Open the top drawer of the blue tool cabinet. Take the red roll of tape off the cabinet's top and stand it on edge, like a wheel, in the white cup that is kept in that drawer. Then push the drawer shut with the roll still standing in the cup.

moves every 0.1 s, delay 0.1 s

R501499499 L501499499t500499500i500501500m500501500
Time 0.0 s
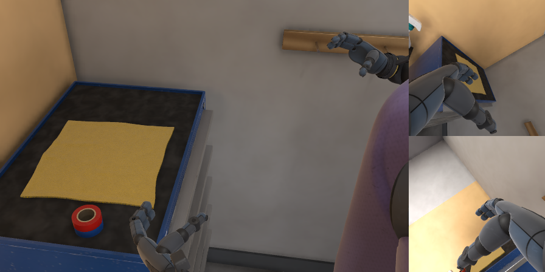C537 R584611476426494433441458569083t517489604i526592607m507592607e695622456 L489629365534496594591477466083t517511604i526408607m507408607e560645283

L494494500495501501500t500497501i500502500
L484488502487504504500t500492502i500506501m500503500
L476484504480506506500t500501500i500501500m500501500
L470482507476507507500t500502500
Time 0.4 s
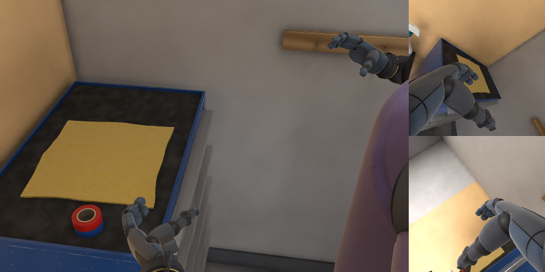C537 R584611476426494433441458569083t517489604i526592607m507592607e695622456 L483626367539515591590475465080t517506606i526411607m507411607e545639278

L467484510475507508500
L466487513475507509500i500499500m500499500
L467496517477507510500
L468507521480506510500
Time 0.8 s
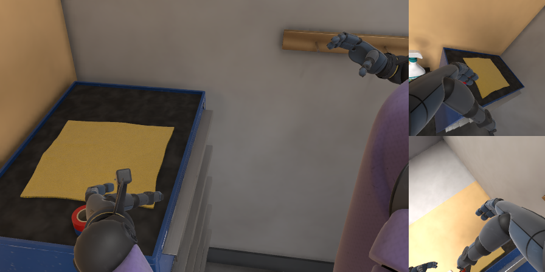C537 R584611476426494433441458569083t517489604i526592607m507592607e695622456 L467623372544551574590473465083t517510605i526410607m507410607e517620278

L468516523483506510500
L470526525487505511500
L472534528490505513500
L474538531490507515500
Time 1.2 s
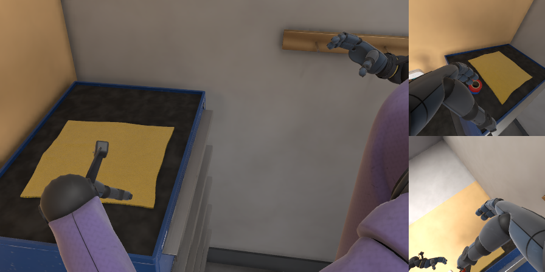C537 R584611476426494433441458569083t517489604i526592607m507592607e695622456 L453635382540573556591479463083t517509605i526410607m507410607e503612290

L474539533489509517500
L476539533489510518500
L479536531490509518500
L485527524492508515500
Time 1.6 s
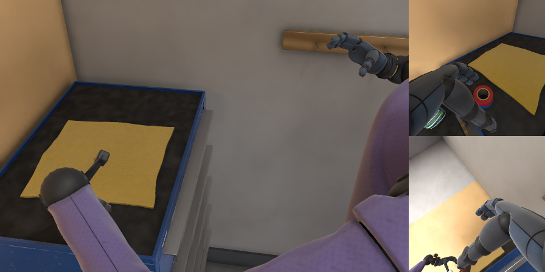C537 R584611476426494433441458569083t517489604i526592607m507592607e695622456 L440652395526589537588494454083t517510605i526410607m507410607e500617311

L492518517494506511500
L498509509
hold
L502498500500500501500
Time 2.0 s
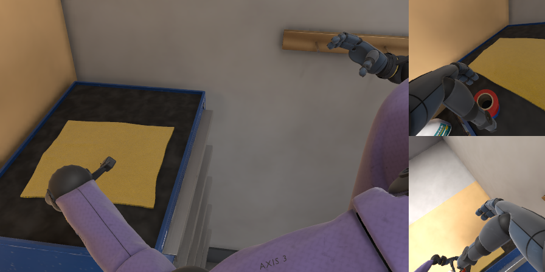C537 R584611476426494433441458569083t517489604i526592607m507592607e695622456 L437657399519593531586499449083t517510605i526410607m507410607e499618318

hold
L501499500
hold
R500499499499500500500t500506501i500493500m500493500 L501500500t500492501i500505500m500505500
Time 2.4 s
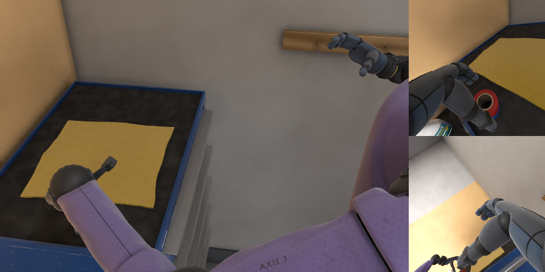C537 R584611476426494433441458569083t517489604i526592607m507592607e695622456 L437658399518594530586500449083t517510605i526410607m507410607e499618318

R495501499496501499500t500511501i500488500m500488500 L501504500
R490504498493502497500t500512501i500488500m500488500 L501509501t500493501
R486506498489502496500t500513500i500488500m500488500 L500513502t500495500i500505500m500505500
R483507499487503496500i500493500m500493500 L500515502t500496500i500505500m500505500
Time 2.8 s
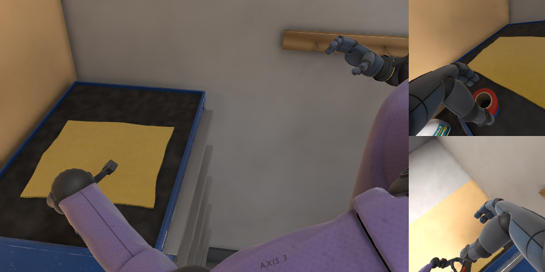C537 R580613476424490436441469574061t517502606i526579607m507579607e693623456 L436662400518593531586500449070t517501606i526415607m507415607e500619320

R481508499486503495500t500511500i500492500 L501514501t500496500i500505500m500505500
R480508499485503495500t500504500m500495500 L501512500t500495500i500505500m500505500
R480508499485503495500t500512499i500492499 L501510499t500495500i500505500m500505500
R481508498486503495500t502525495i500483496m500491498 L501507499i500505500m500505500
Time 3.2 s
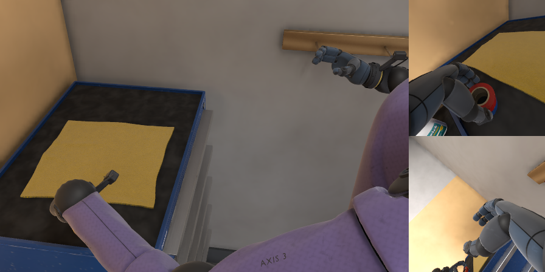C537 R571617475420483442443491581044t517512605i526571607m507571607e688625456 L436668400518593531586500449059t517496606i526421607m507421607e501621322

R481507499486504494500t500507499i500494499m500497499 Lt500496500i500505500m500505500
R481508498485504494500t500491501i500503501m500503501 Lt500492500i500505500m500502500
R481508498485503495500t499484502 Lt501477498i500514499m500507500
R480508499485503495500i500504501m500504501 Lt502463492i500524495m500512498
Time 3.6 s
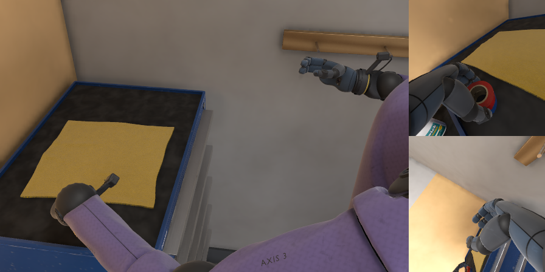C537 R561621475416478451447514584039t517515605i526569607m507569607e682627457 L436669400518593531586500449055t517494606i526423607m507423607e502621323

R481508499486503495500 Lt502462491i500527494m500514498
R481507499486503495500 L502497500t502461490i500529493m500517498
R481508498485504495500 L503486500501500499500
R481507499485504495500e480505498 L506475503502501498500
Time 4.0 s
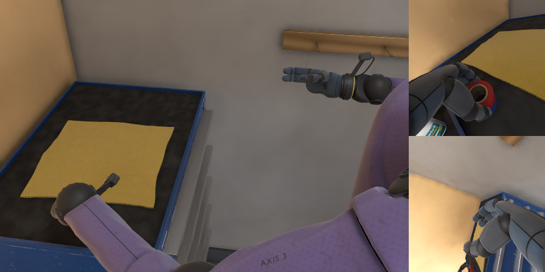C537 R552625475412475460453537580044t517510605i526570607m507570607e674628457 L437667401519593531586500449053t518492606i526424607m507424607e501621322

R481508498486503494500e479505498 L516469510503505495500t502461489
R481507498486503494500e478505497 L527468519506508491500
R480508499485503495500e477506496 L535469525508510489500
R481507499485503495500 L539470527509512487500
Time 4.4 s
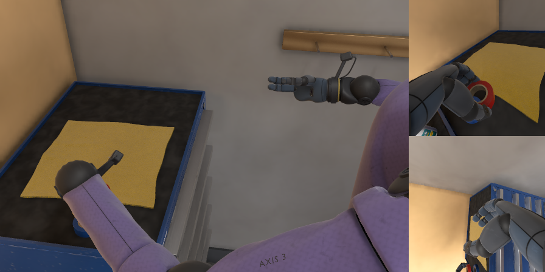C537 R543629474408476470461558571044t517510605i526570607m507570607e665631455 L447654408533587536580495440053t518492606i526424607m507424607e500619322

R481507499486503495500 L541471528509512486500
R481507499486503495500 L541469528509512487500
R481507499485504495500e476497499 L540470528509512487500
R481507499485504495500 L539469528510512486500
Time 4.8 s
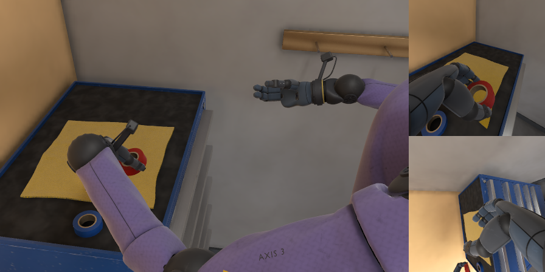C537 R533632474405478479470576558044t517510605i526570607m507570607e655631454 L465641422556573539566490425052t518492606i526424607m507424607e501619329

R481507499486503495500 L539468527510511486500
R481507499486503495500 L540468528511511486500
R481507500485503495500 L540468528511512486500
R481506499485503495500 L540467527511512486500
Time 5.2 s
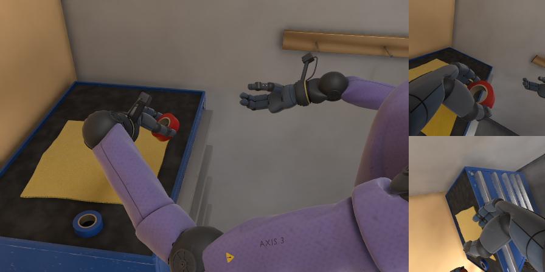C537 R524637473402483488480589541044t517510605i526570607m507570607e645630452 L482627435576552538549491413052t518492606i526424607m507424607e504620340

R481506499485503495500 L539467527511512486500
R481507498485503495500 L539467527511512486500
R481507499486503494500 L540467527511512486500
R481507499486503494500 L539467526511511486500
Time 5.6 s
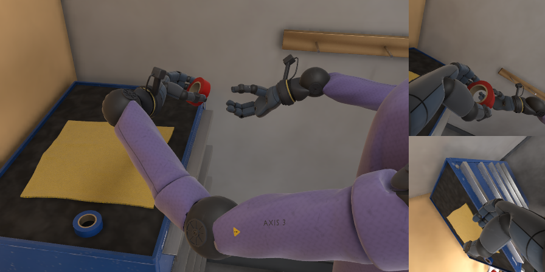C537 R515641473401490496490597520044t517510605i526570607m507570607e633626449 L498612447591529529531499405052t518492606i526424607m507424607e509619354

R482505499486503495500 L538468525511510487500
R484505499488503496500 L534471523509509488500
R488503499491502497500 L527477517507508491500
R493502498494502498500 L518485510505505494500
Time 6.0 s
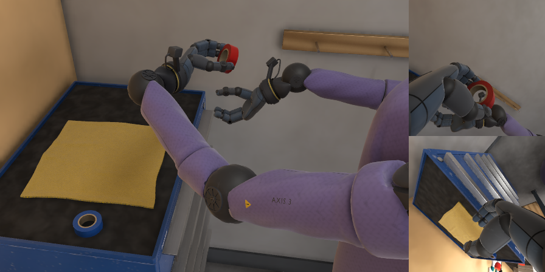C537 R507644473400497501497600503044t517510605i526570607m507570607e622620446 L512600457598508518517509402052t518492606i526424607m507424607e515615367

R497500498497501499500 L509492504
hold
R502498499
L501499499500500500500
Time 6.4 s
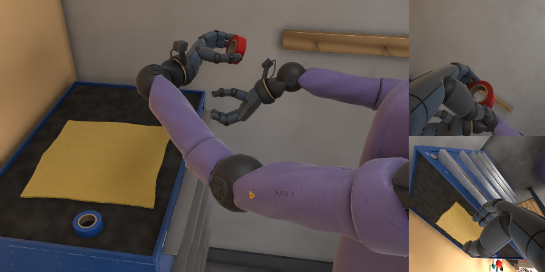C537 R506644472400498502498600500044t517510605i526570607m507570607e621619446 L514598459598506517516510402052t518492606i526424607m507424607e517614369

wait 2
Lt501461489
hold
R502497499 L502498498
R503497498 L503497498
hold
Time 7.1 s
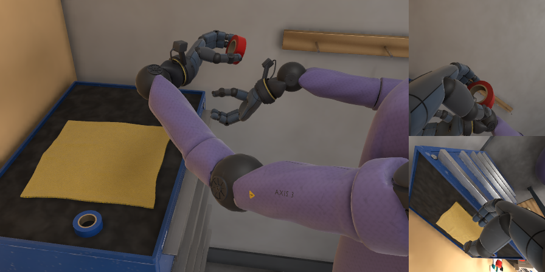C537 R506644472400498502498600500044t517510605i526570607m507570607e621619446 L514598459598506517516510402052t517492606i526424607m507424607e517614369

hold
R502498499 L502499498
hold
R502499499 L501499499
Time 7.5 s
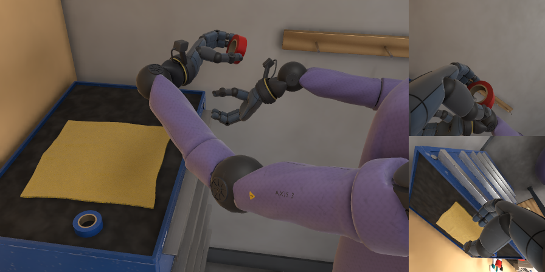C537 R507644472400498502498600500044t517510605i526570607m507570607e622620446 L515598458598506517516510402052t517492606i526424607m507424607e517614368

R501503499e497504498 L501503499e499501502
R501509499e495514494 L502509499e501509503
R501515499e495523491 L502515499e502517504
R501518499e494526491 L502518499e503520505
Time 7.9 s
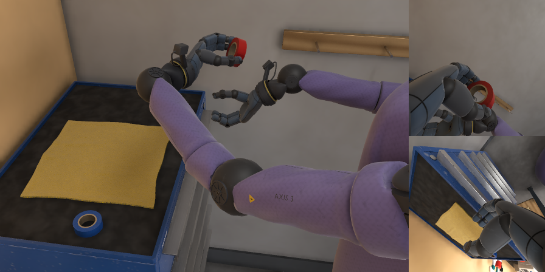C537 R507647472400498502498600500044t517510605i526570607m507570607e621626444 L515601458598506517516510402052t517492606i526424607m507424607e517619369

R502523499e494527491 L501523499e503522505
R501523499e494526492 L502524499e502522504
R502522499e495524494 L502521499e501522503
R501517499e496522496 L501517499e500520504
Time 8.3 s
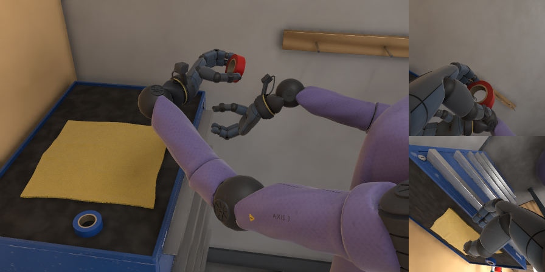C537 R507658472400498501498600500044t517510605i526570607m507570607e619638440 L515612458598506517516510402052t517492606i526424607m507424607e518630370

R501517499e496522497 L501517499e500520504
R501518499e496523497 L502518499e499521503
R502518499e496523497 L502518499e499522503
R501518499e496522497 L501518499e499521503
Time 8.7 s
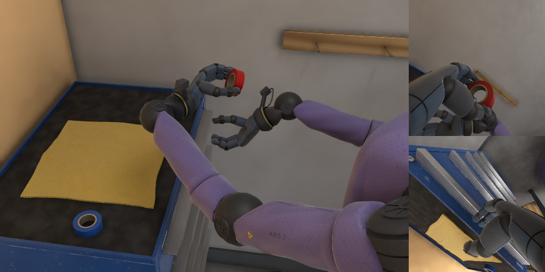C537 R507666472400498501498600500044t517510605i526570607m507570607e618649438 L515621459598506517516510402052t517492606i526424607m507424607e518641370

R501517499e495522497 L501517499e499521503
R502518499e495523497 L501518499e499522503
R502518500e496523497 L502518499e500522503
R501518499e495522496 L502518499e500522503
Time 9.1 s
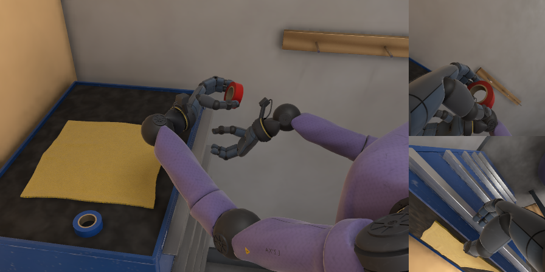C537 R507675472400498501498600500044t517510605i526570607m507570607e617660437 L514629459598506517516510402052t517492606i526424607m507424607e518651371

R501517499e495522496 L502517499e499521503
R501517499e495522496 L502516499e499521503
R501516499e494522496 L501516499e499521503
R501516500e494522495 L501516499e499522503
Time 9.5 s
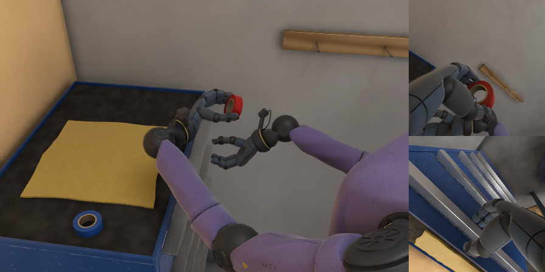C537 R507684472400498501498600500044t517510605i526570607m507570607e616670434 L515638459598506517516510402052t517492606i526424607m507424607e518662372

R502515499e493523494 L502515499e498522503
R502512499e492522493 L502512499e498522504
R502506499e492515493 L502506499e498515504
Re493504494 L502500499
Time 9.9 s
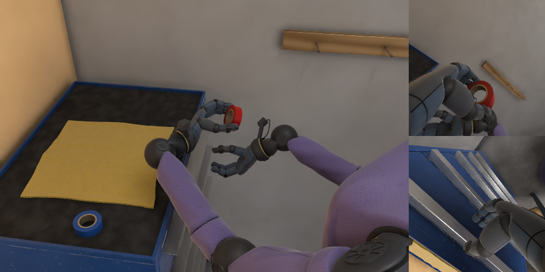C537 R507690472400498501498600500044t517510605i526570607m507570607e613680430 L514645458598506517516510402052t517492606i526424607m507424607e517671372

hold
hold
hold
hold
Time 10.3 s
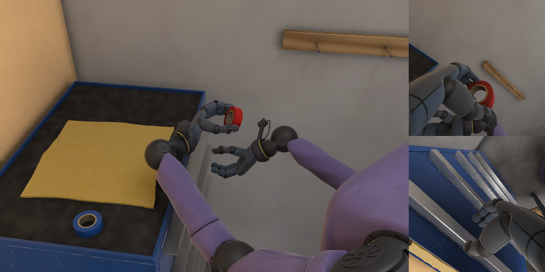C537 R507690472400498501498600500044t517510605i526570607m507570607e612680429 L515644458598506517516511402052t517492606i526424607m507424607e517671372

R494499502t500506500i500495500m500495500e496493509 L501499499500501500500
R486499504e493486516 L502499499e496497500
R483499505i500495500m500495500e491482519 L501499500501501499500e494496499
R483499504t500504500i500494500m500494500e490480517 L501499500501501499500e495495500
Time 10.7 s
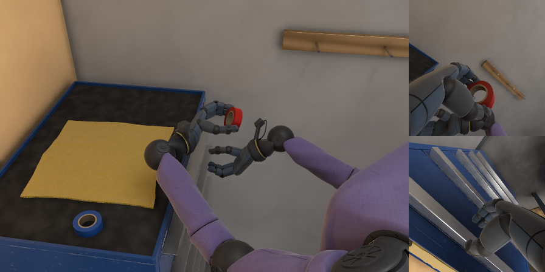C537 R502690473400498501498600500036t517514605i526566607m507566607e610675434 L515644458599505516515511402052t517492606i526424607m507424607e516671372

R484499503t500504500i500494500m500494500e488478515 L501499500500501500500e495495501
R485499502i500494500m500494500e488478512 L501499500500501499500e495495501
R487499501t500503500i500494500m500494500e488478509 L501500500500502499500e496495501
R490498500t500499500i500494500m500494500e488480506 L501500500501502499500e496494502
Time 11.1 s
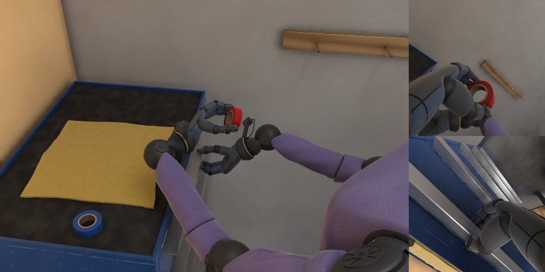C537 R495691474400498502498600500026t517518605i526559607m507559607e605667439 L515644459599504514513511401052t517492606i526424607m507424607e514669371

R495498499i500494500m500494500e492487503
Ri500494500m500494500 L501499500500502500500
R500497499501500500500i500494500m500494500 L501499500500502499500
Ri500494500m500494500
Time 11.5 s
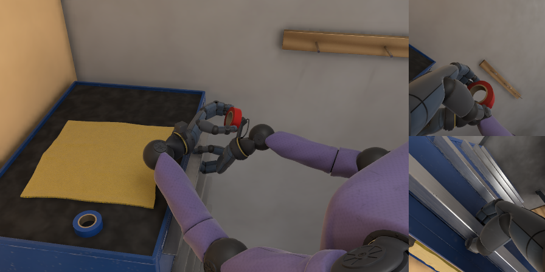C537 R493691475400499502499600500020t517516606i526552607m507552607e604664440 L514645459599503511510511401052t517492606i526424607m507424607e514668372

Ri500494500m500494500 L501499499500501500500
R501496498t500502500i500496500m500497500 L501499499500501500500
R502496498t501516497i500492496m500496498 L502499500501501499500
R503498498t503531491i500483490m500491495
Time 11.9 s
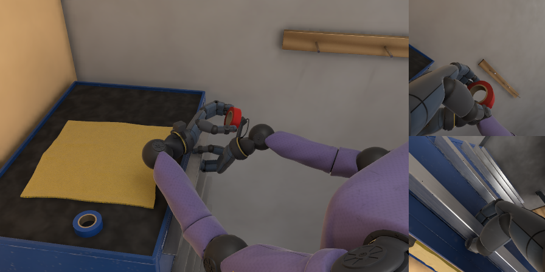C537 R493691475400499502499600501013t517517605i526546607m507546607e604665440 L514645459600502509509512401052t517492606i526424607m507424607e514667373

R506499498t504538484i500478485m500488493e506503505 L501499499500501500500
R511501497i500481487e510508507 L501499499
R516502497t504534484i500481488m500490496e515512507
R522502496e519515509
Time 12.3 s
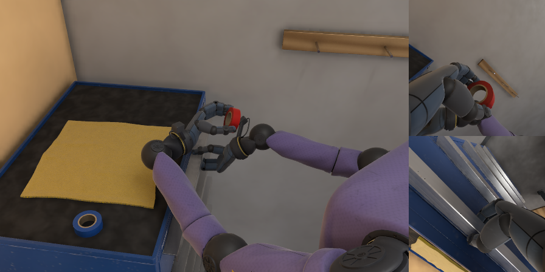C537 R493690474400496502496600502001t518525605i526542604m507542604e607667442 L514645459600501508508512401052t517492606i526424607m507424607e514667373

R530502494i500480487m500490495e526519511
R537501493t504534483e533521514
R545501491e540525511
R552502490
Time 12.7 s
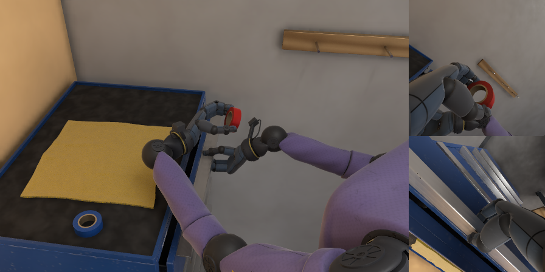C537 R504690473400496502496600502001t518525605i526541604m507541605e622677447 L515645459600501508508512401052t517492606i526424607m507424607e514667373

R558502489
R561501488
R563501487
R562501486e545521482
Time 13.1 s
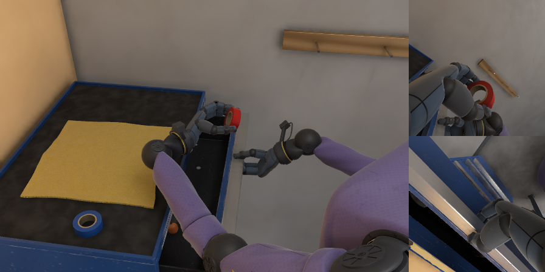C537 R528690470400496502496600502000t518525605i526541604m507541604e644689446 L514645459600501508508512401052t517492606i526424607m507424607e514667373

R562501486e537524466
R561501486499499497500e533521463
R558501486e532515467
R553501487e527511469
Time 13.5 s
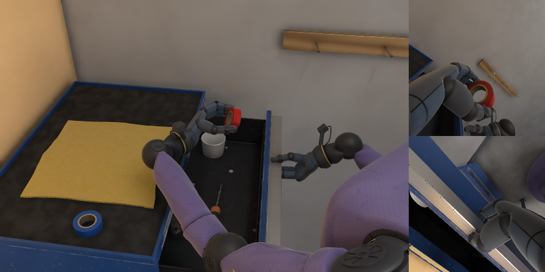C537 R554690467400495502495600502000t518525605i526541604m507541604e661698431 L514645459600501508508512401052t517492606i526424607m507424607e514667373

R541501489e520506478
R527501491e516501490
R515501493e508499498
hold
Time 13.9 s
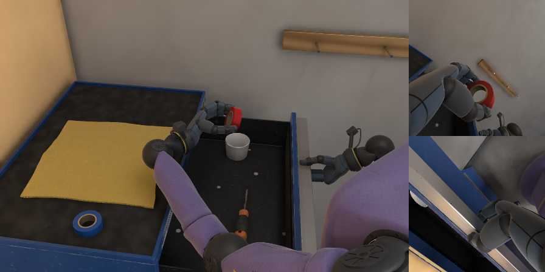C537 R569690466400495502495600502000t518525605i526540604m507541604e669699425 L515645459600501508508512401052t517492606i526424607m507424607e514667373

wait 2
R502502495t501520493i500490494m500495498
R502503495t500502500i500499500m500499500
R502504495t500498500i500502500m500502500
R502505495t500497500i500504500m500504500
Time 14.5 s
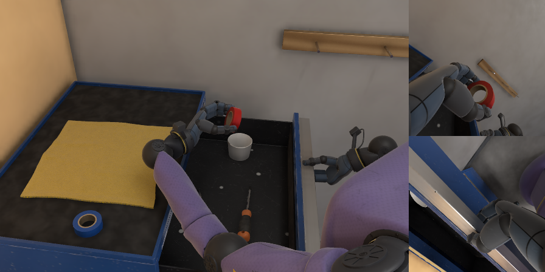C537 R569690465400496502496600502003t519522606i526541605m507541605e669699424 L515645459600501508508512401052t517492606i526424607m507424607e514667373

R502504497t499495499i500514500m500510500
R501504498t497484499i500524502m500527501
R501503499t497484499i500524502m500523502
R503502498t497486499i500517501m500517501
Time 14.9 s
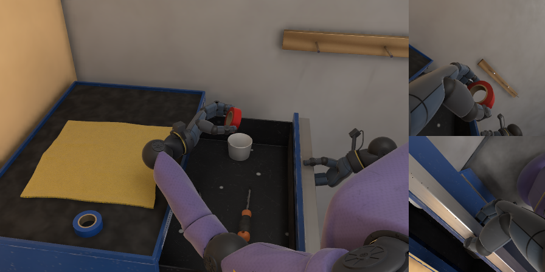C537 R569692464400498502498600500034t518510605i526559606m507559606e670699424 L515645459600501508508512401052t517492606i526424607m507424607e514667373

R513500497t499500500
R524497496501499499500t500506501
R525488496504493498500t501507501
R520479497508486496500
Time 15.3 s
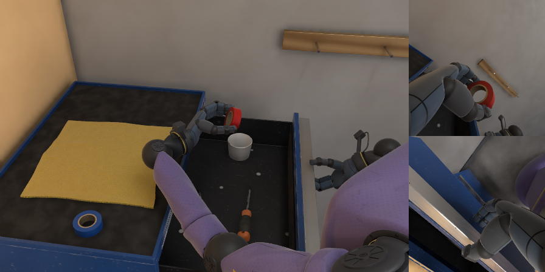C537 R576692464400499500499600502049t516506606i526570606m507570606e677698424 L515645459600501508508512401052t517492606i526424607m507424607e514667373

R512472499512480495500t500502500
R506468500513477494500
R502467501514477493500t500501500
R500468500515478494500
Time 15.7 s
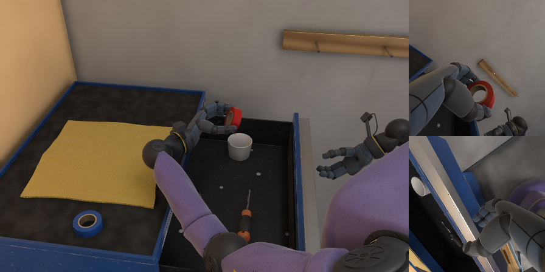C537 R581680463405509470503598520046t517509606i526571606m507571606e678690443 L515645459600501508508512401052t517492606i526424607m507424607e514667373

R497469499516478495500
R494471499517478495500
R491474500518480496500
R488476499519481498500
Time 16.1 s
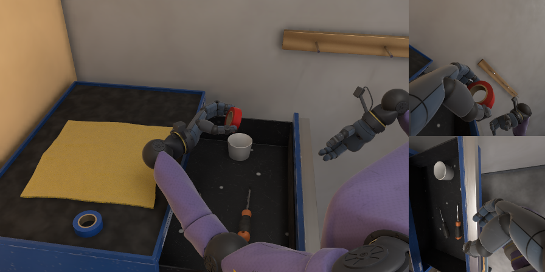C537 R579668463421527445499589545046t517509606i526571606m507571606e671680460 L515645459600501508508512401052t517492606i526424607m507424607e514667373

R485478498520481499500
R483480497520481499500
R481481497521482500500
R479482497522483501500
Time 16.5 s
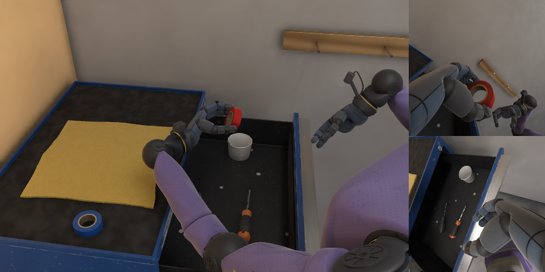C537 R573659462439546436483572568046t517509606i526571606m507571606e660671468 L515645459600501508508512401052t517492606i526424607m507424607e514667373

R478484496522484501500
R478484496522483501500
R478484496521483502500
R478484496521484502500
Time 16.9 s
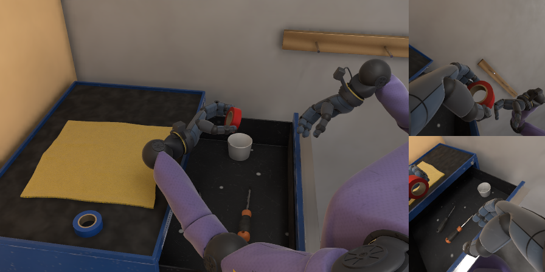C537 R563653460454566441462545580046t517509606i526571606m507571606e650662473 L515645459600501508508512401052t517492606i526424607m507424607e514667373

R478484496522484502500
R478484495522483502500
R479485495522483502500
R479485495522483502500
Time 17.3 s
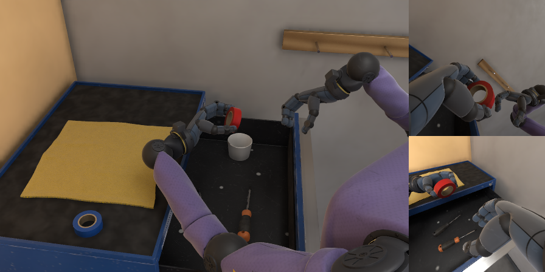C537 R554647459465582455440517578046t517509606i526571606m507571606e641654475 L515645459600501508508512401052t517492606i526424607m507424607e514667373

R479485495522484501500
R479484495522484501500
R478484494522483502500
R478484494522483502500
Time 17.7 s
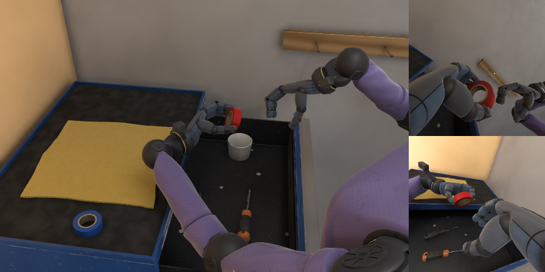C537 R544641457471593477421491561046t517509606i526571606m507571606e633646475 L515645459600501508508512401052t517492606i526424607m507424607e514667373

R479485495522483502500
R479485495522483502500
R480485495522483502500
R480486495522483502500
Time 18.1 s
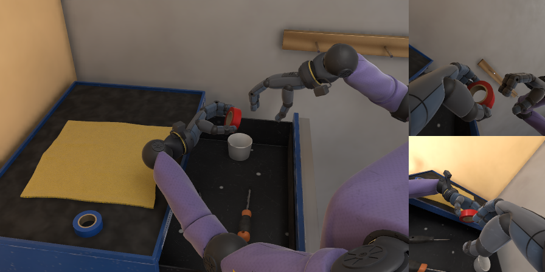C537 R534635456470596501409472532046t517509606i526571606m507571606e627639474 L515645459600501508508512401052t517492606i526424607m507424607e514667373

R481487495521484501500
R482488495521484501500
R485492497518486502500
R490495498513490502500
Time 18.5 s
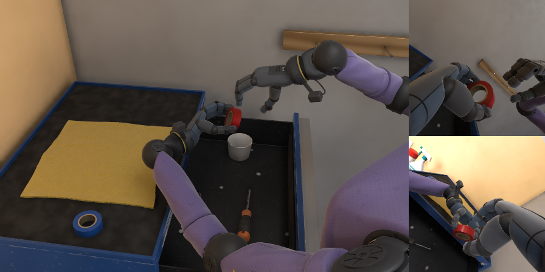C537 R525630454465590524407464498046t517509606i526571606m507571606e623633473 L514645459600501508508512401052t517492606i526424607m507424607e514667373

R496497498507495501500
R499498499
hold
hold
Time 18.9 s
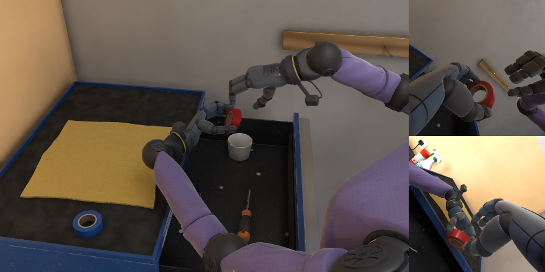C537 R523629454461588529408463488046t517509606i526571606m507571606e622633473 L514645459600501508508512401052t517492606i526424607m507424607e514667373

R500504501500500499500t500505500i500495500m500495500
R498509502500500498500
R496512502i500495500m500495500
R496513503500500499500t500504500i500495500m500495500
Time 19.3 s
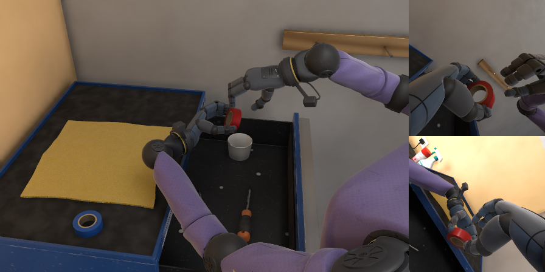C537 R522632455463588529407465488038t517513606i526567606m507567606e622634472 L514645459600501508508512401052t517492606i526424607m507424607e514667373

R496512503t500504500i500495500m500495500
R497511503t500504500i500495500m500495500
R497509503t500504500i500495500m500495500
R498507502t500505500i500495500m500495500
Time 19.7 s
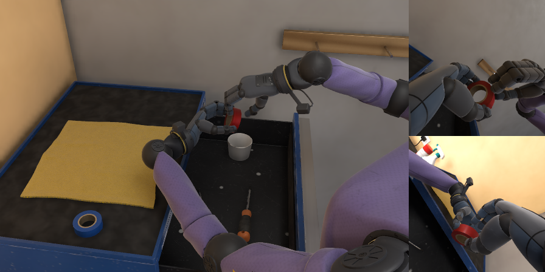C537 R520638456464588529407466488028t517517606i526561606m507561606e621637472 L514645459600501508508512401052t517492606i526424607m507424607e514667373

R499503500t500505500i500495500m500495500
Rt500505500i500495500m500495500
Rt500505500i500495500m500495500
Rt499505500i500499500m500499500
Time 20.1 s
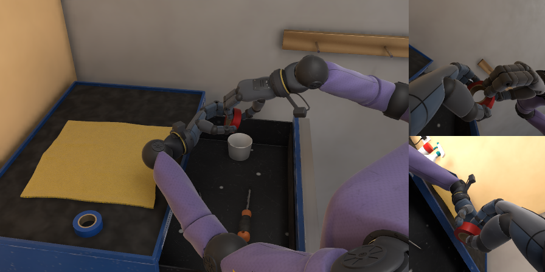C537 R519640457464588529407466488017t517522606i526555607m507555607e621637472 L515645459600501508508512401052t517492606i526424607m507424607e514667373

Rt500507498i500495498m500497499
Rt502521493i500486494m500492497
Rt504532485i500478488m500487494
Rt504534483i500476486m500486494
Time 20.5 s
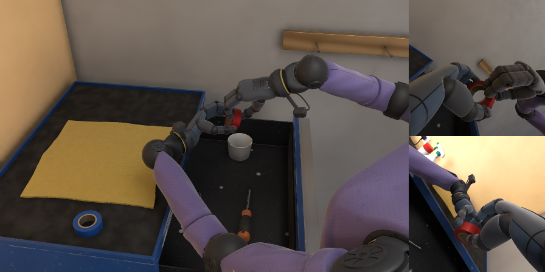C537 R519640457464588529407466488014t517525606i526554607m507554607e621637472 L515645459600501508508512401052t517492606i526424607m507424607e514667373

Rt504535483i500475486m500485494
hold
Ri500475486 Lt500470494i500522496m500512499
R502499500t504535482 Lt500490500i500508500m500504500
L500498499t500501500i500499500m500499500
R503499500 Lt500503500i500497500m500497500
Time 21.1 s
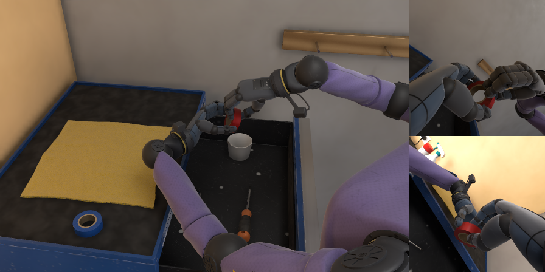C537 R519640457463588529407466488012t517526605i526554607m507554607e622638472 L514645459600501508508512401055t517494606i526423607m507423607e514667373

L498497498t500504500i500495500m500495500
R503499499 L491494497t500516498i500485499m500486499
R504500500500500499500 L483490496t500513499i500489500
R513502504501501498500e509497505 L476484492t500507500i500496500m500495500
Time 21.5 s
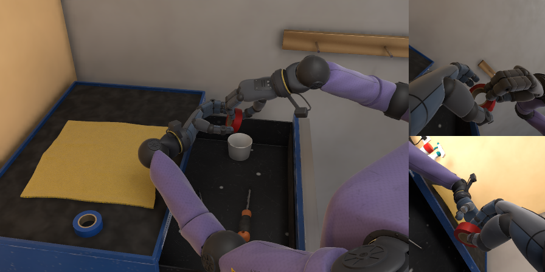C537 R520640457464589529407466488012t517526605i526554607m507554607e622638472 L510643458600501508508512401080t517506605i526411607m507411607e511664374

R521505510502503496500 L473477488i500503500m500503500
R517511526503505494500 L478474485
R507518542503506493500 L484475484t500498500
R499522550503507493500 L488479487
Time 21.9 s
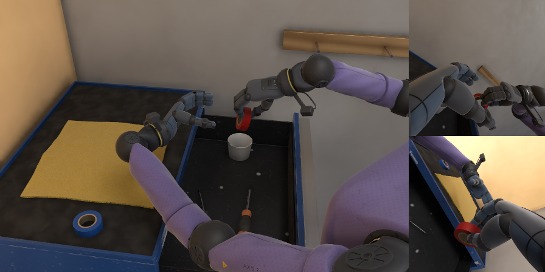C537 R526646469473590535404474493012t517526605i526554607m507554607e628637475 L500633452600501508508512401077t517506606i526414607m507414607e505657372

R495523551503507493500 L493485491
R496526550503506492500 L498492495
R498530547503506492500
R500536543503506493500
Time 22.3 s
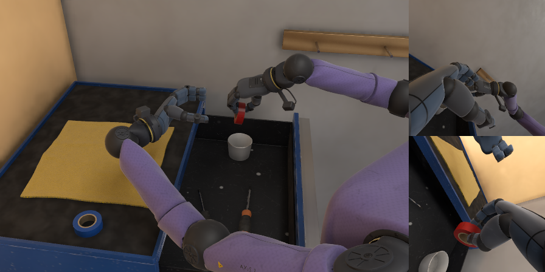C537 R523658492488590541401486502012t517526605i526554607m507554607e625637473 L498629450600501508508512401076t517505605i526414606m507414606e504656371

R502540539502505493500
R504541536501505492500
R505539530501505493500
R505531522501504495500
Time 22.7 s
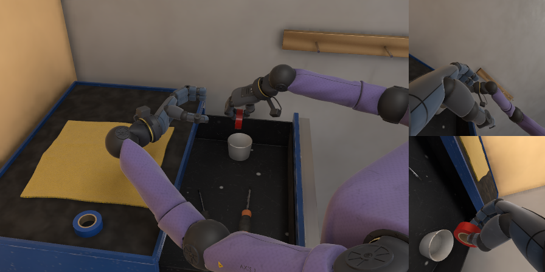C537 R524677508502590543400497509012t517526605i526554607m507554607e618640469 L498630450600501508508512401076t517505605i526414606m507414606e504656371

R504520514501502497500
R503509505
hold
R502498499
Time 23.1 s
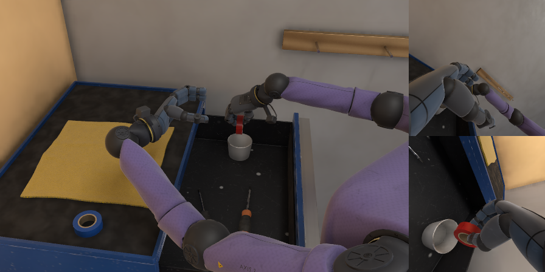C537 R525683512505590544401500511012t517526605i526554607m507554607e616641467 L498630450600501508508512401076t517505605i526414606m507414606e504656371

hold
R502500498
R503510496
R504521496
R504526496
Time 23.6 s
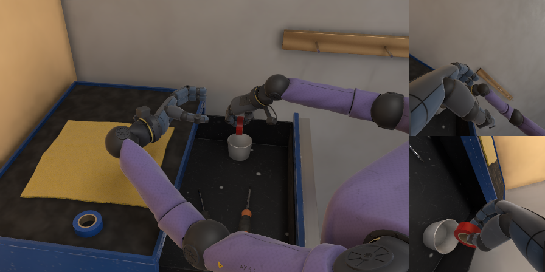C537 R525686511505590544401500511012t517526605i526554607m507554607e616644466 L498630450600501508508512401076t517505605i526414606m507414606e504656371

R504527496
R503524498
R502522499
R502516498
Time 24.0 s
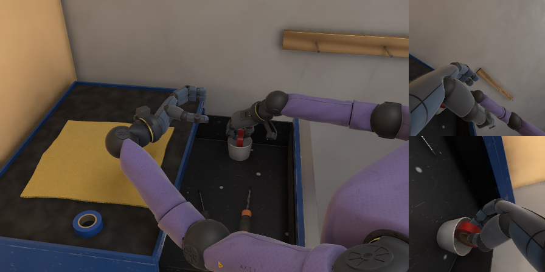C537 R526698511505590544401500511012t517526605i526554607m507554607e616649464 L498630450600501508508512401076t517505605i526414606m507414606e504656371

R502510498
R502503499
hold
hold
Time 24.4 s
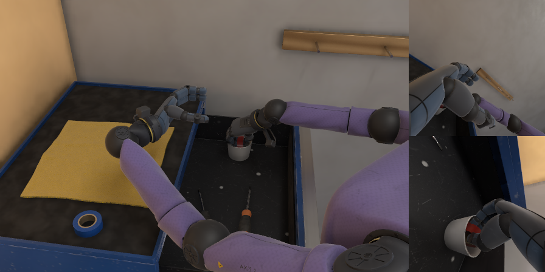C537 R526703511505590544401500511012t517526605i526554607m507554607e615650463 L498630450600501508508512401076t517505605i526414606m507414606e504656371

Rt503527489i500480490m500488495
R502496498t501510497i500493497m500496498
R502494498t500499500i500501500m500501500
R502490499500501500500t500497500i500503500m500503500e498493502
R502481498498502500500t500496500i500505500m500505500e501488505
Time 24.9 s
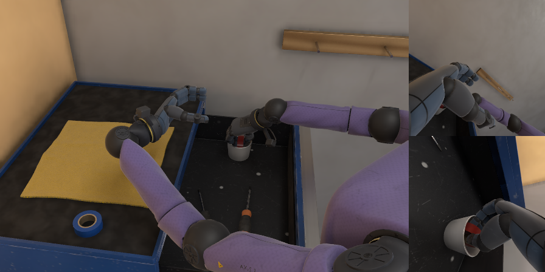C537 R526701511505590544401500512017t517523606i526556607m507556607e615649464 L498630450600501508508512401076t517505605i526414606m507414606e504656371

R504471497496505501500t500485499i500517499m500517499e504488508
R508467494490511503500t500486500i500515500m500514500
R512467491484517504500t500490500i500509500
R515471488481520504500t500497500
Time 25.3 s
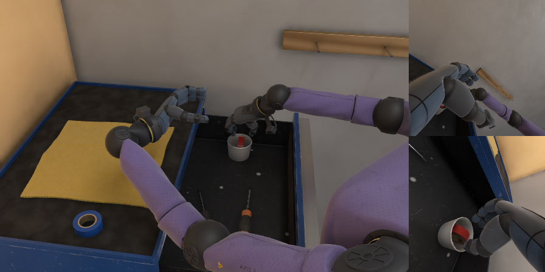C537 R529688508508595529404500527045t517510606i526570607m507570607e619644468 L498630450600501508508512401076t517505605i526414606m507414606e504656371

R517478486481521504500
R519483485482521504500
R521486483482520504500
R522488482481520505500
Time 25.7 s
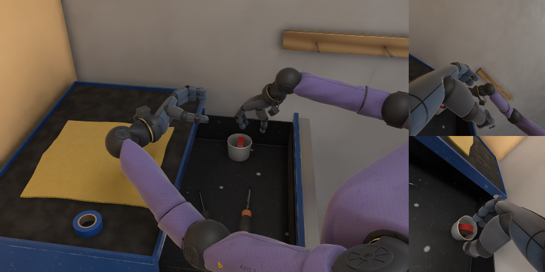C537 R537681501507600498417507555045t517510605i526570607m507570607e626645472 L498630450600501508508512401076t517505605i526414606m507414606e504656371

R523489481481521505500
R524491481481521504500
R524491480481520504500
R524492481481520504500e522509504
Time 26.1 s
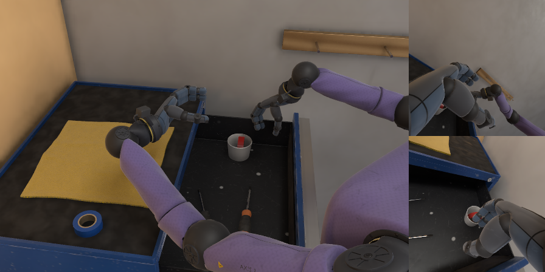C537 R547677493496595469437522575045t517510605i526570607m507570607e636650475 L498630450600501508508512401076t517505605i526414606m507414606e504656371

R524492481481521504500
R523493481481521505500
R522493481481520505500
R522494482481520504500
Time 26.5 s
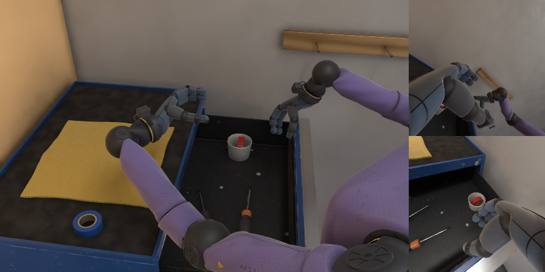C537 R556674484477582447460542582045t517510605i526570607m507570607e647655476 L498630450600501508508512401076t517505605i526414606m507414606e504656371

R521494482481520504500
R520494481481520505500
R520494482481520505500
R520495482481520505500
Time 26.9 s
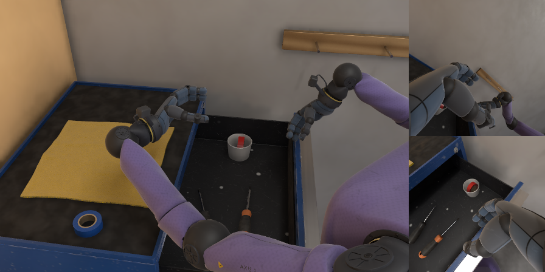C537 R565671477454562437482563575045t517510605i526570607m507570607e658662474 L498630450600501508508512401076t517505605i526414606m507414606e504656371

R519496482481519505500
R518499483481519505500
R517501483481520505500
R516504484482521506500
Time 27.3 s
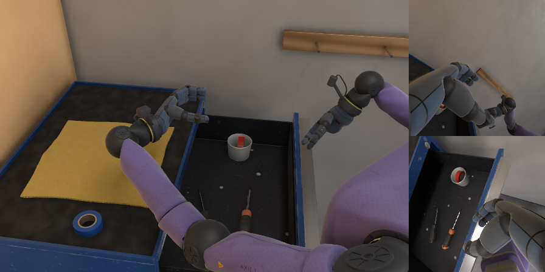C537 R572670470431540439498582557045t517510605i526570607m507570607e669670468 L498630450600501508508512401076t517505605i526414606m507414606e504656371

R515508485483521506500
R513511486483521507500
R511514487483521507500
R510519487484522507500
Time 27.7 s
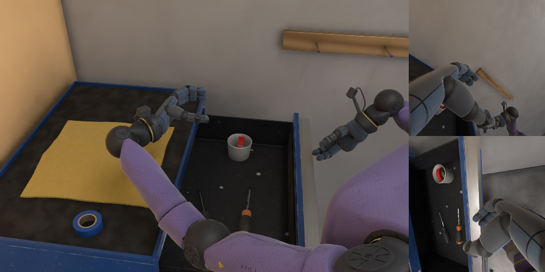C537 R578674465411518458504595532045t517510605i526570607m507570607e681679458 L498629450600501508508512401076t517505605i526414606m507414606e504656371

R509522488485522507500
R507525489485522507500
R505527491486522507500
R504524493489519506500e504520456
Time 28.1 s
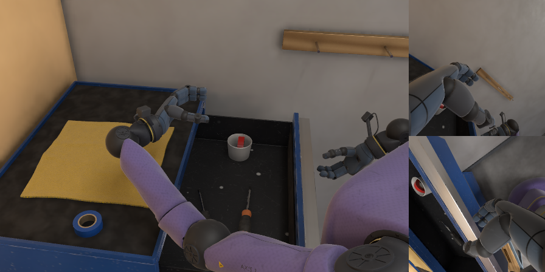C537 R581685461401502488501600508045t517510605i526570607m507570607e689689440 L498629450600501508508512401076t517505605i526414606m507414606e504656371

R504518494492514504500e497518459
R502509496496508502500e495511475
R501503498e496504492
R500500500500500500500
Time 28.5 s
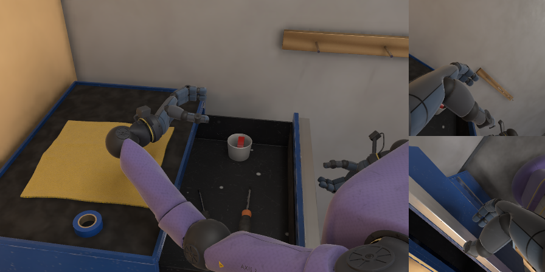C537 R582691460400498502498600501045t517510605i526570607m507570607e688694428 L498630450600501508508512401076t517505605i526414606m507414606e504655372

hold
R499498500t500506500i500495500m500495500
R491498502e483506500
R482498504i500495500m500495500e469511497
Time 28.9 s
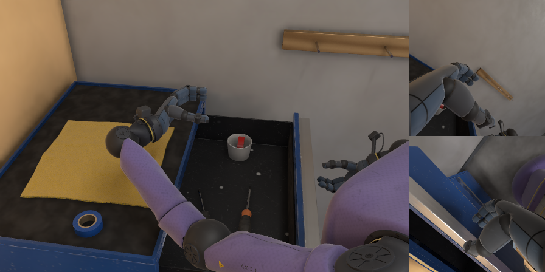C537 R580691461400498502498600501038t517513605i526567607m507567607e685695428 L498629450600501508508512401076t517505605i526414606m507414606e504655372

R478498504t500504500i500495500m500495500e464512495
R478498502t500504500i500494500m500494500e465509494
R481498501i500494500m500494500e472505498
R485498500t500504500i500494500m500494500
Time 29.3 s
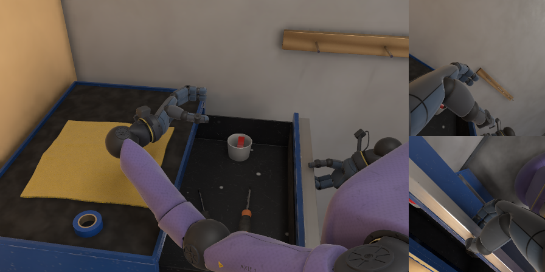C537 R570690462400498501498600501027t517518606i526561607m507561607e672699425 L498629450600501508508512401076t517505605i526414606m507414606e504655371

R491499500t500504500i500494500m500494500
R494498500t500504500i500495500m500495500
R488498501t499499500i500494500m500494500
R479498503i500494500m500494500
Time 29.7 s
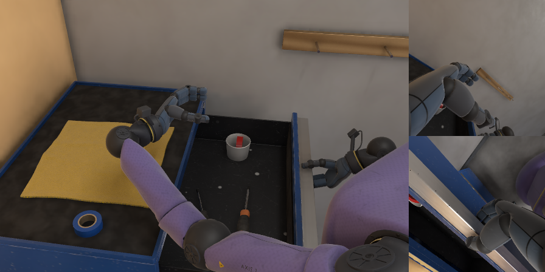C537 R567691462400499502499600500020t517519606i526555607m507555607e668699426 L498629450600501508508512401076t517505605i526414606m507414606e504656371

R467498505500500501500i500495500m500495500e473497514
R457498506i500495500m500495500e466495517
R449497508i500495500m500495500e455492515
R443497509i500495500m500495500e449489513
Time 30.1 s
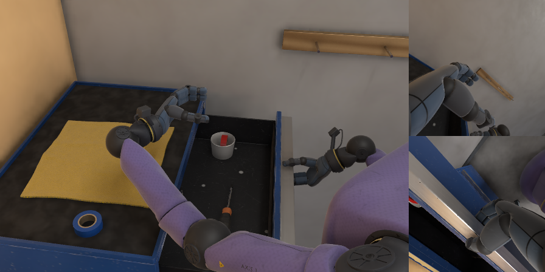C537 R550691465400499502499600500016t516517606i526548606m507548606e653697431 L498629450600501508508512401076t517505605i526414606m507414606e504655372

R441497509t501509498i500497498m500499499e448485513
R441497509t502523494i500489494m500495497e449482512
R441497508t504535487i500482488m500491495e454475519
R442499508t505536484i500482487m500491495e461467530
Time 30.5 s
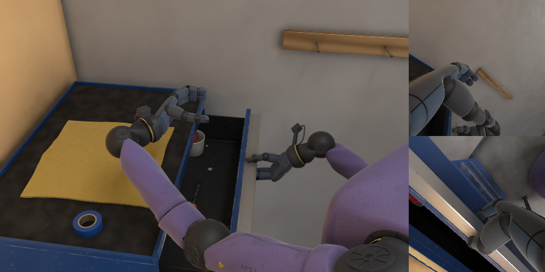C537 R524689468400498501498600501000t516525604i526540603m507540603e632689437 L498629450600501508508512401076t517505605i526414606m507414606e504655371

R448502508t505533485i500484490m500494498e465463532
R454503508499500499500i500485491e466462525
R464503506e470466516
R473503505e475471509
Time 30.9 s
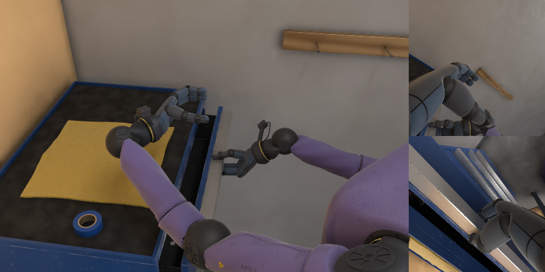C537 R503689470400497501497600501000t516526604i526540603m507540603e618674447 L498630450600501508508512401076t517505605i526414606m507414606e504655371

R483503504e481478505
R489502503e486483503
R493502502e488486502
R493502502e489486501
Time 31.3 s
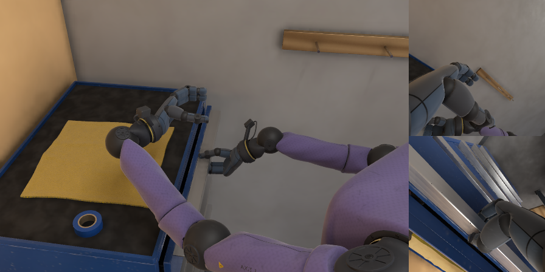C537 R497689471400496501496600501000t516526605i526540603m507540603e612668448 L498630450600501508508512401076t517505605i526414606m507414606e504656371

R493502502e488486500
R493502502e488486499
R495502502e489486499
R498503501e490487499
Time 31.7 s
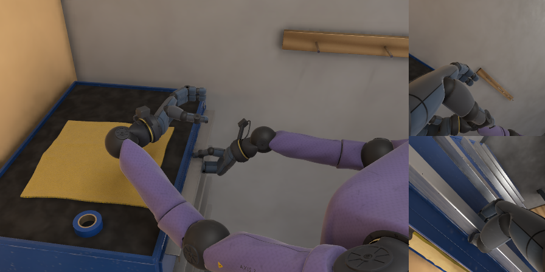C537 R492689471400496501496600501000t517526605i526540603m507540603e608662447 L497630450600501508508512401076t517505605i526414606m507414606e504656371

R502502501499501498500e494492500
hold
hold
hold
R503504501t503525490i500488492m500495497
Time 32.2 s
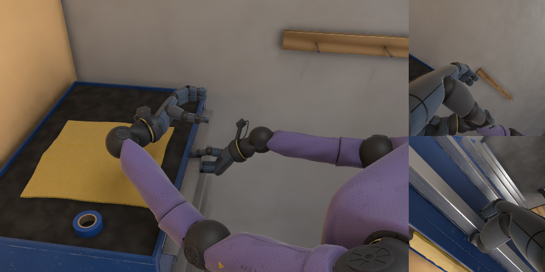C537 R491689472400496502496600501000t516526605i526540603m507540603e607661448 L498629450600501508508512401076t517505605i526414606m507414606e504656371

R502505501t501509497i500496497m500498499
R502506501t500499500i500501500m500501500e496493501
R502506501t500497500i500504501m500504501e497493502
R502506500t500497500i500506501m500506501e497495501
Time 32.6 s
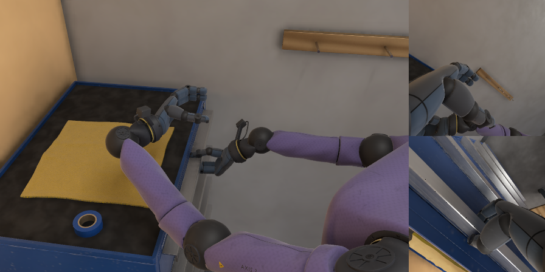C537 R492691472400497502497600501005t515520605i526541603m507541603e607660448 L498629450600501508508512401076t517505605i526414606m507414606e504655372

R502505499t502489500i500522502m500521502e497496500
R502504499t502483500i500532502m500526503e497496499
R504502500t502484500i500534501m500521503e500497502
R512500498t501492500i500529500m500516502e513505511
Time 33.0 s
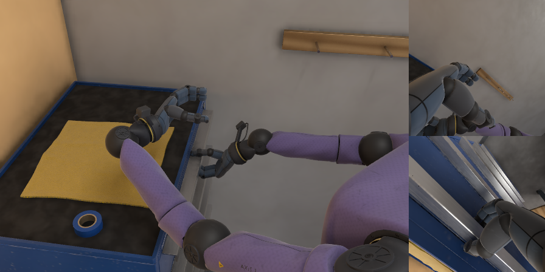C537 R492692472400498502498600501046t517504605i526565606m507565606e607659449 L498629450600501508508512401076t517505605i526414606m507414606e504655371

R523499494499499499500t500503500i500522498e527517515
R534496492499499497500t500507500i500505500e533530507
R540488492500500495500i500497500e531534497
R543481493500500491500t500503500i500495500e523528491
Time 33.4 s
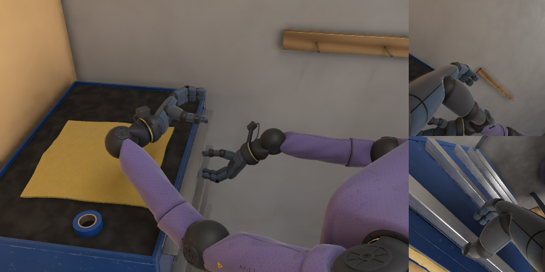C537 R505691470400503501503600500052t517507605i526575606m507575606e620671453 L498629450600501508508512401076t517505605i526414606m507414606e504656371

R542476494500500488500i500497500e514520490
R534479495500500489500e507512492 L501499499
R523487496499500492500e502505495
R512492497499500496500e499501498
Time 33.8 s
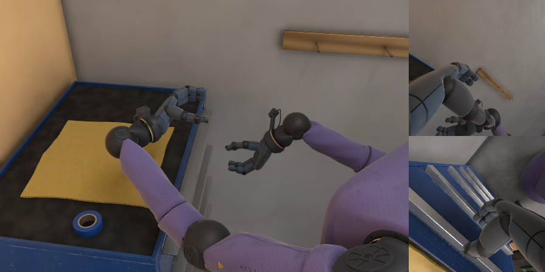C537 R520683468402518502518598500048t517508605i526572606m507572606e625677450 L498629450600501508508512401076t517505605i526414606m507414606e504655371

R504497498500500499500
hold
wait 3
R500498499
hold
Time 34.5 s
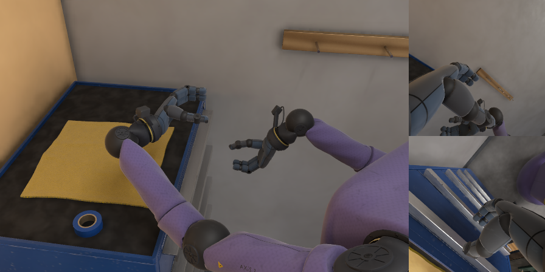C537 R520683468402519502519598500048t517508605i526572606m507572606e625678449 L498629450600501508508512401076t517505605i526414606m507414606e504656371

R500499499
hold
hold
hold
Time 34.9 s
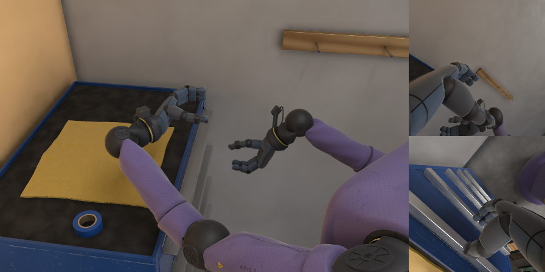C537 R520683468402519502519598500048t517508605i526572606m507572606e625677449 L498630450600501508508512401076t517505605i526414606m507414606e504656371

hold
hold
hold
hold
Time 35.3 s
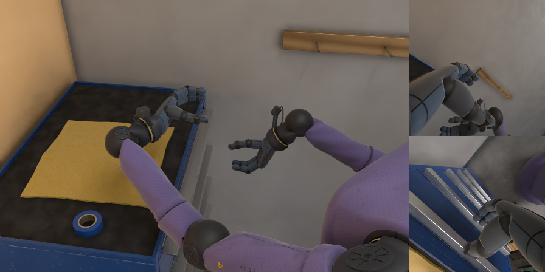C537 R520683468402519502519598500048t517508605i526572606m507572606e625677449 L498630450600501508508512401076t517505605i526414606m507414606e504656371

hold
hold
hold
hold
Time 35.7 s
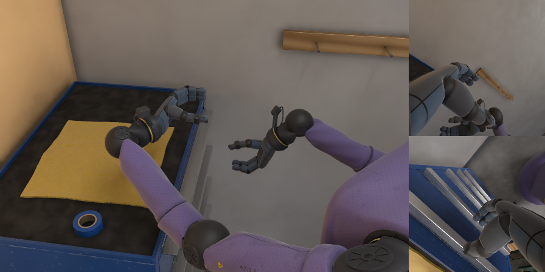C537 R520683468402519502519598500048t517508605i526572606m507572606e625677449 L498630450600501508508512401076t517505605i526414606m507414606e504656371

done
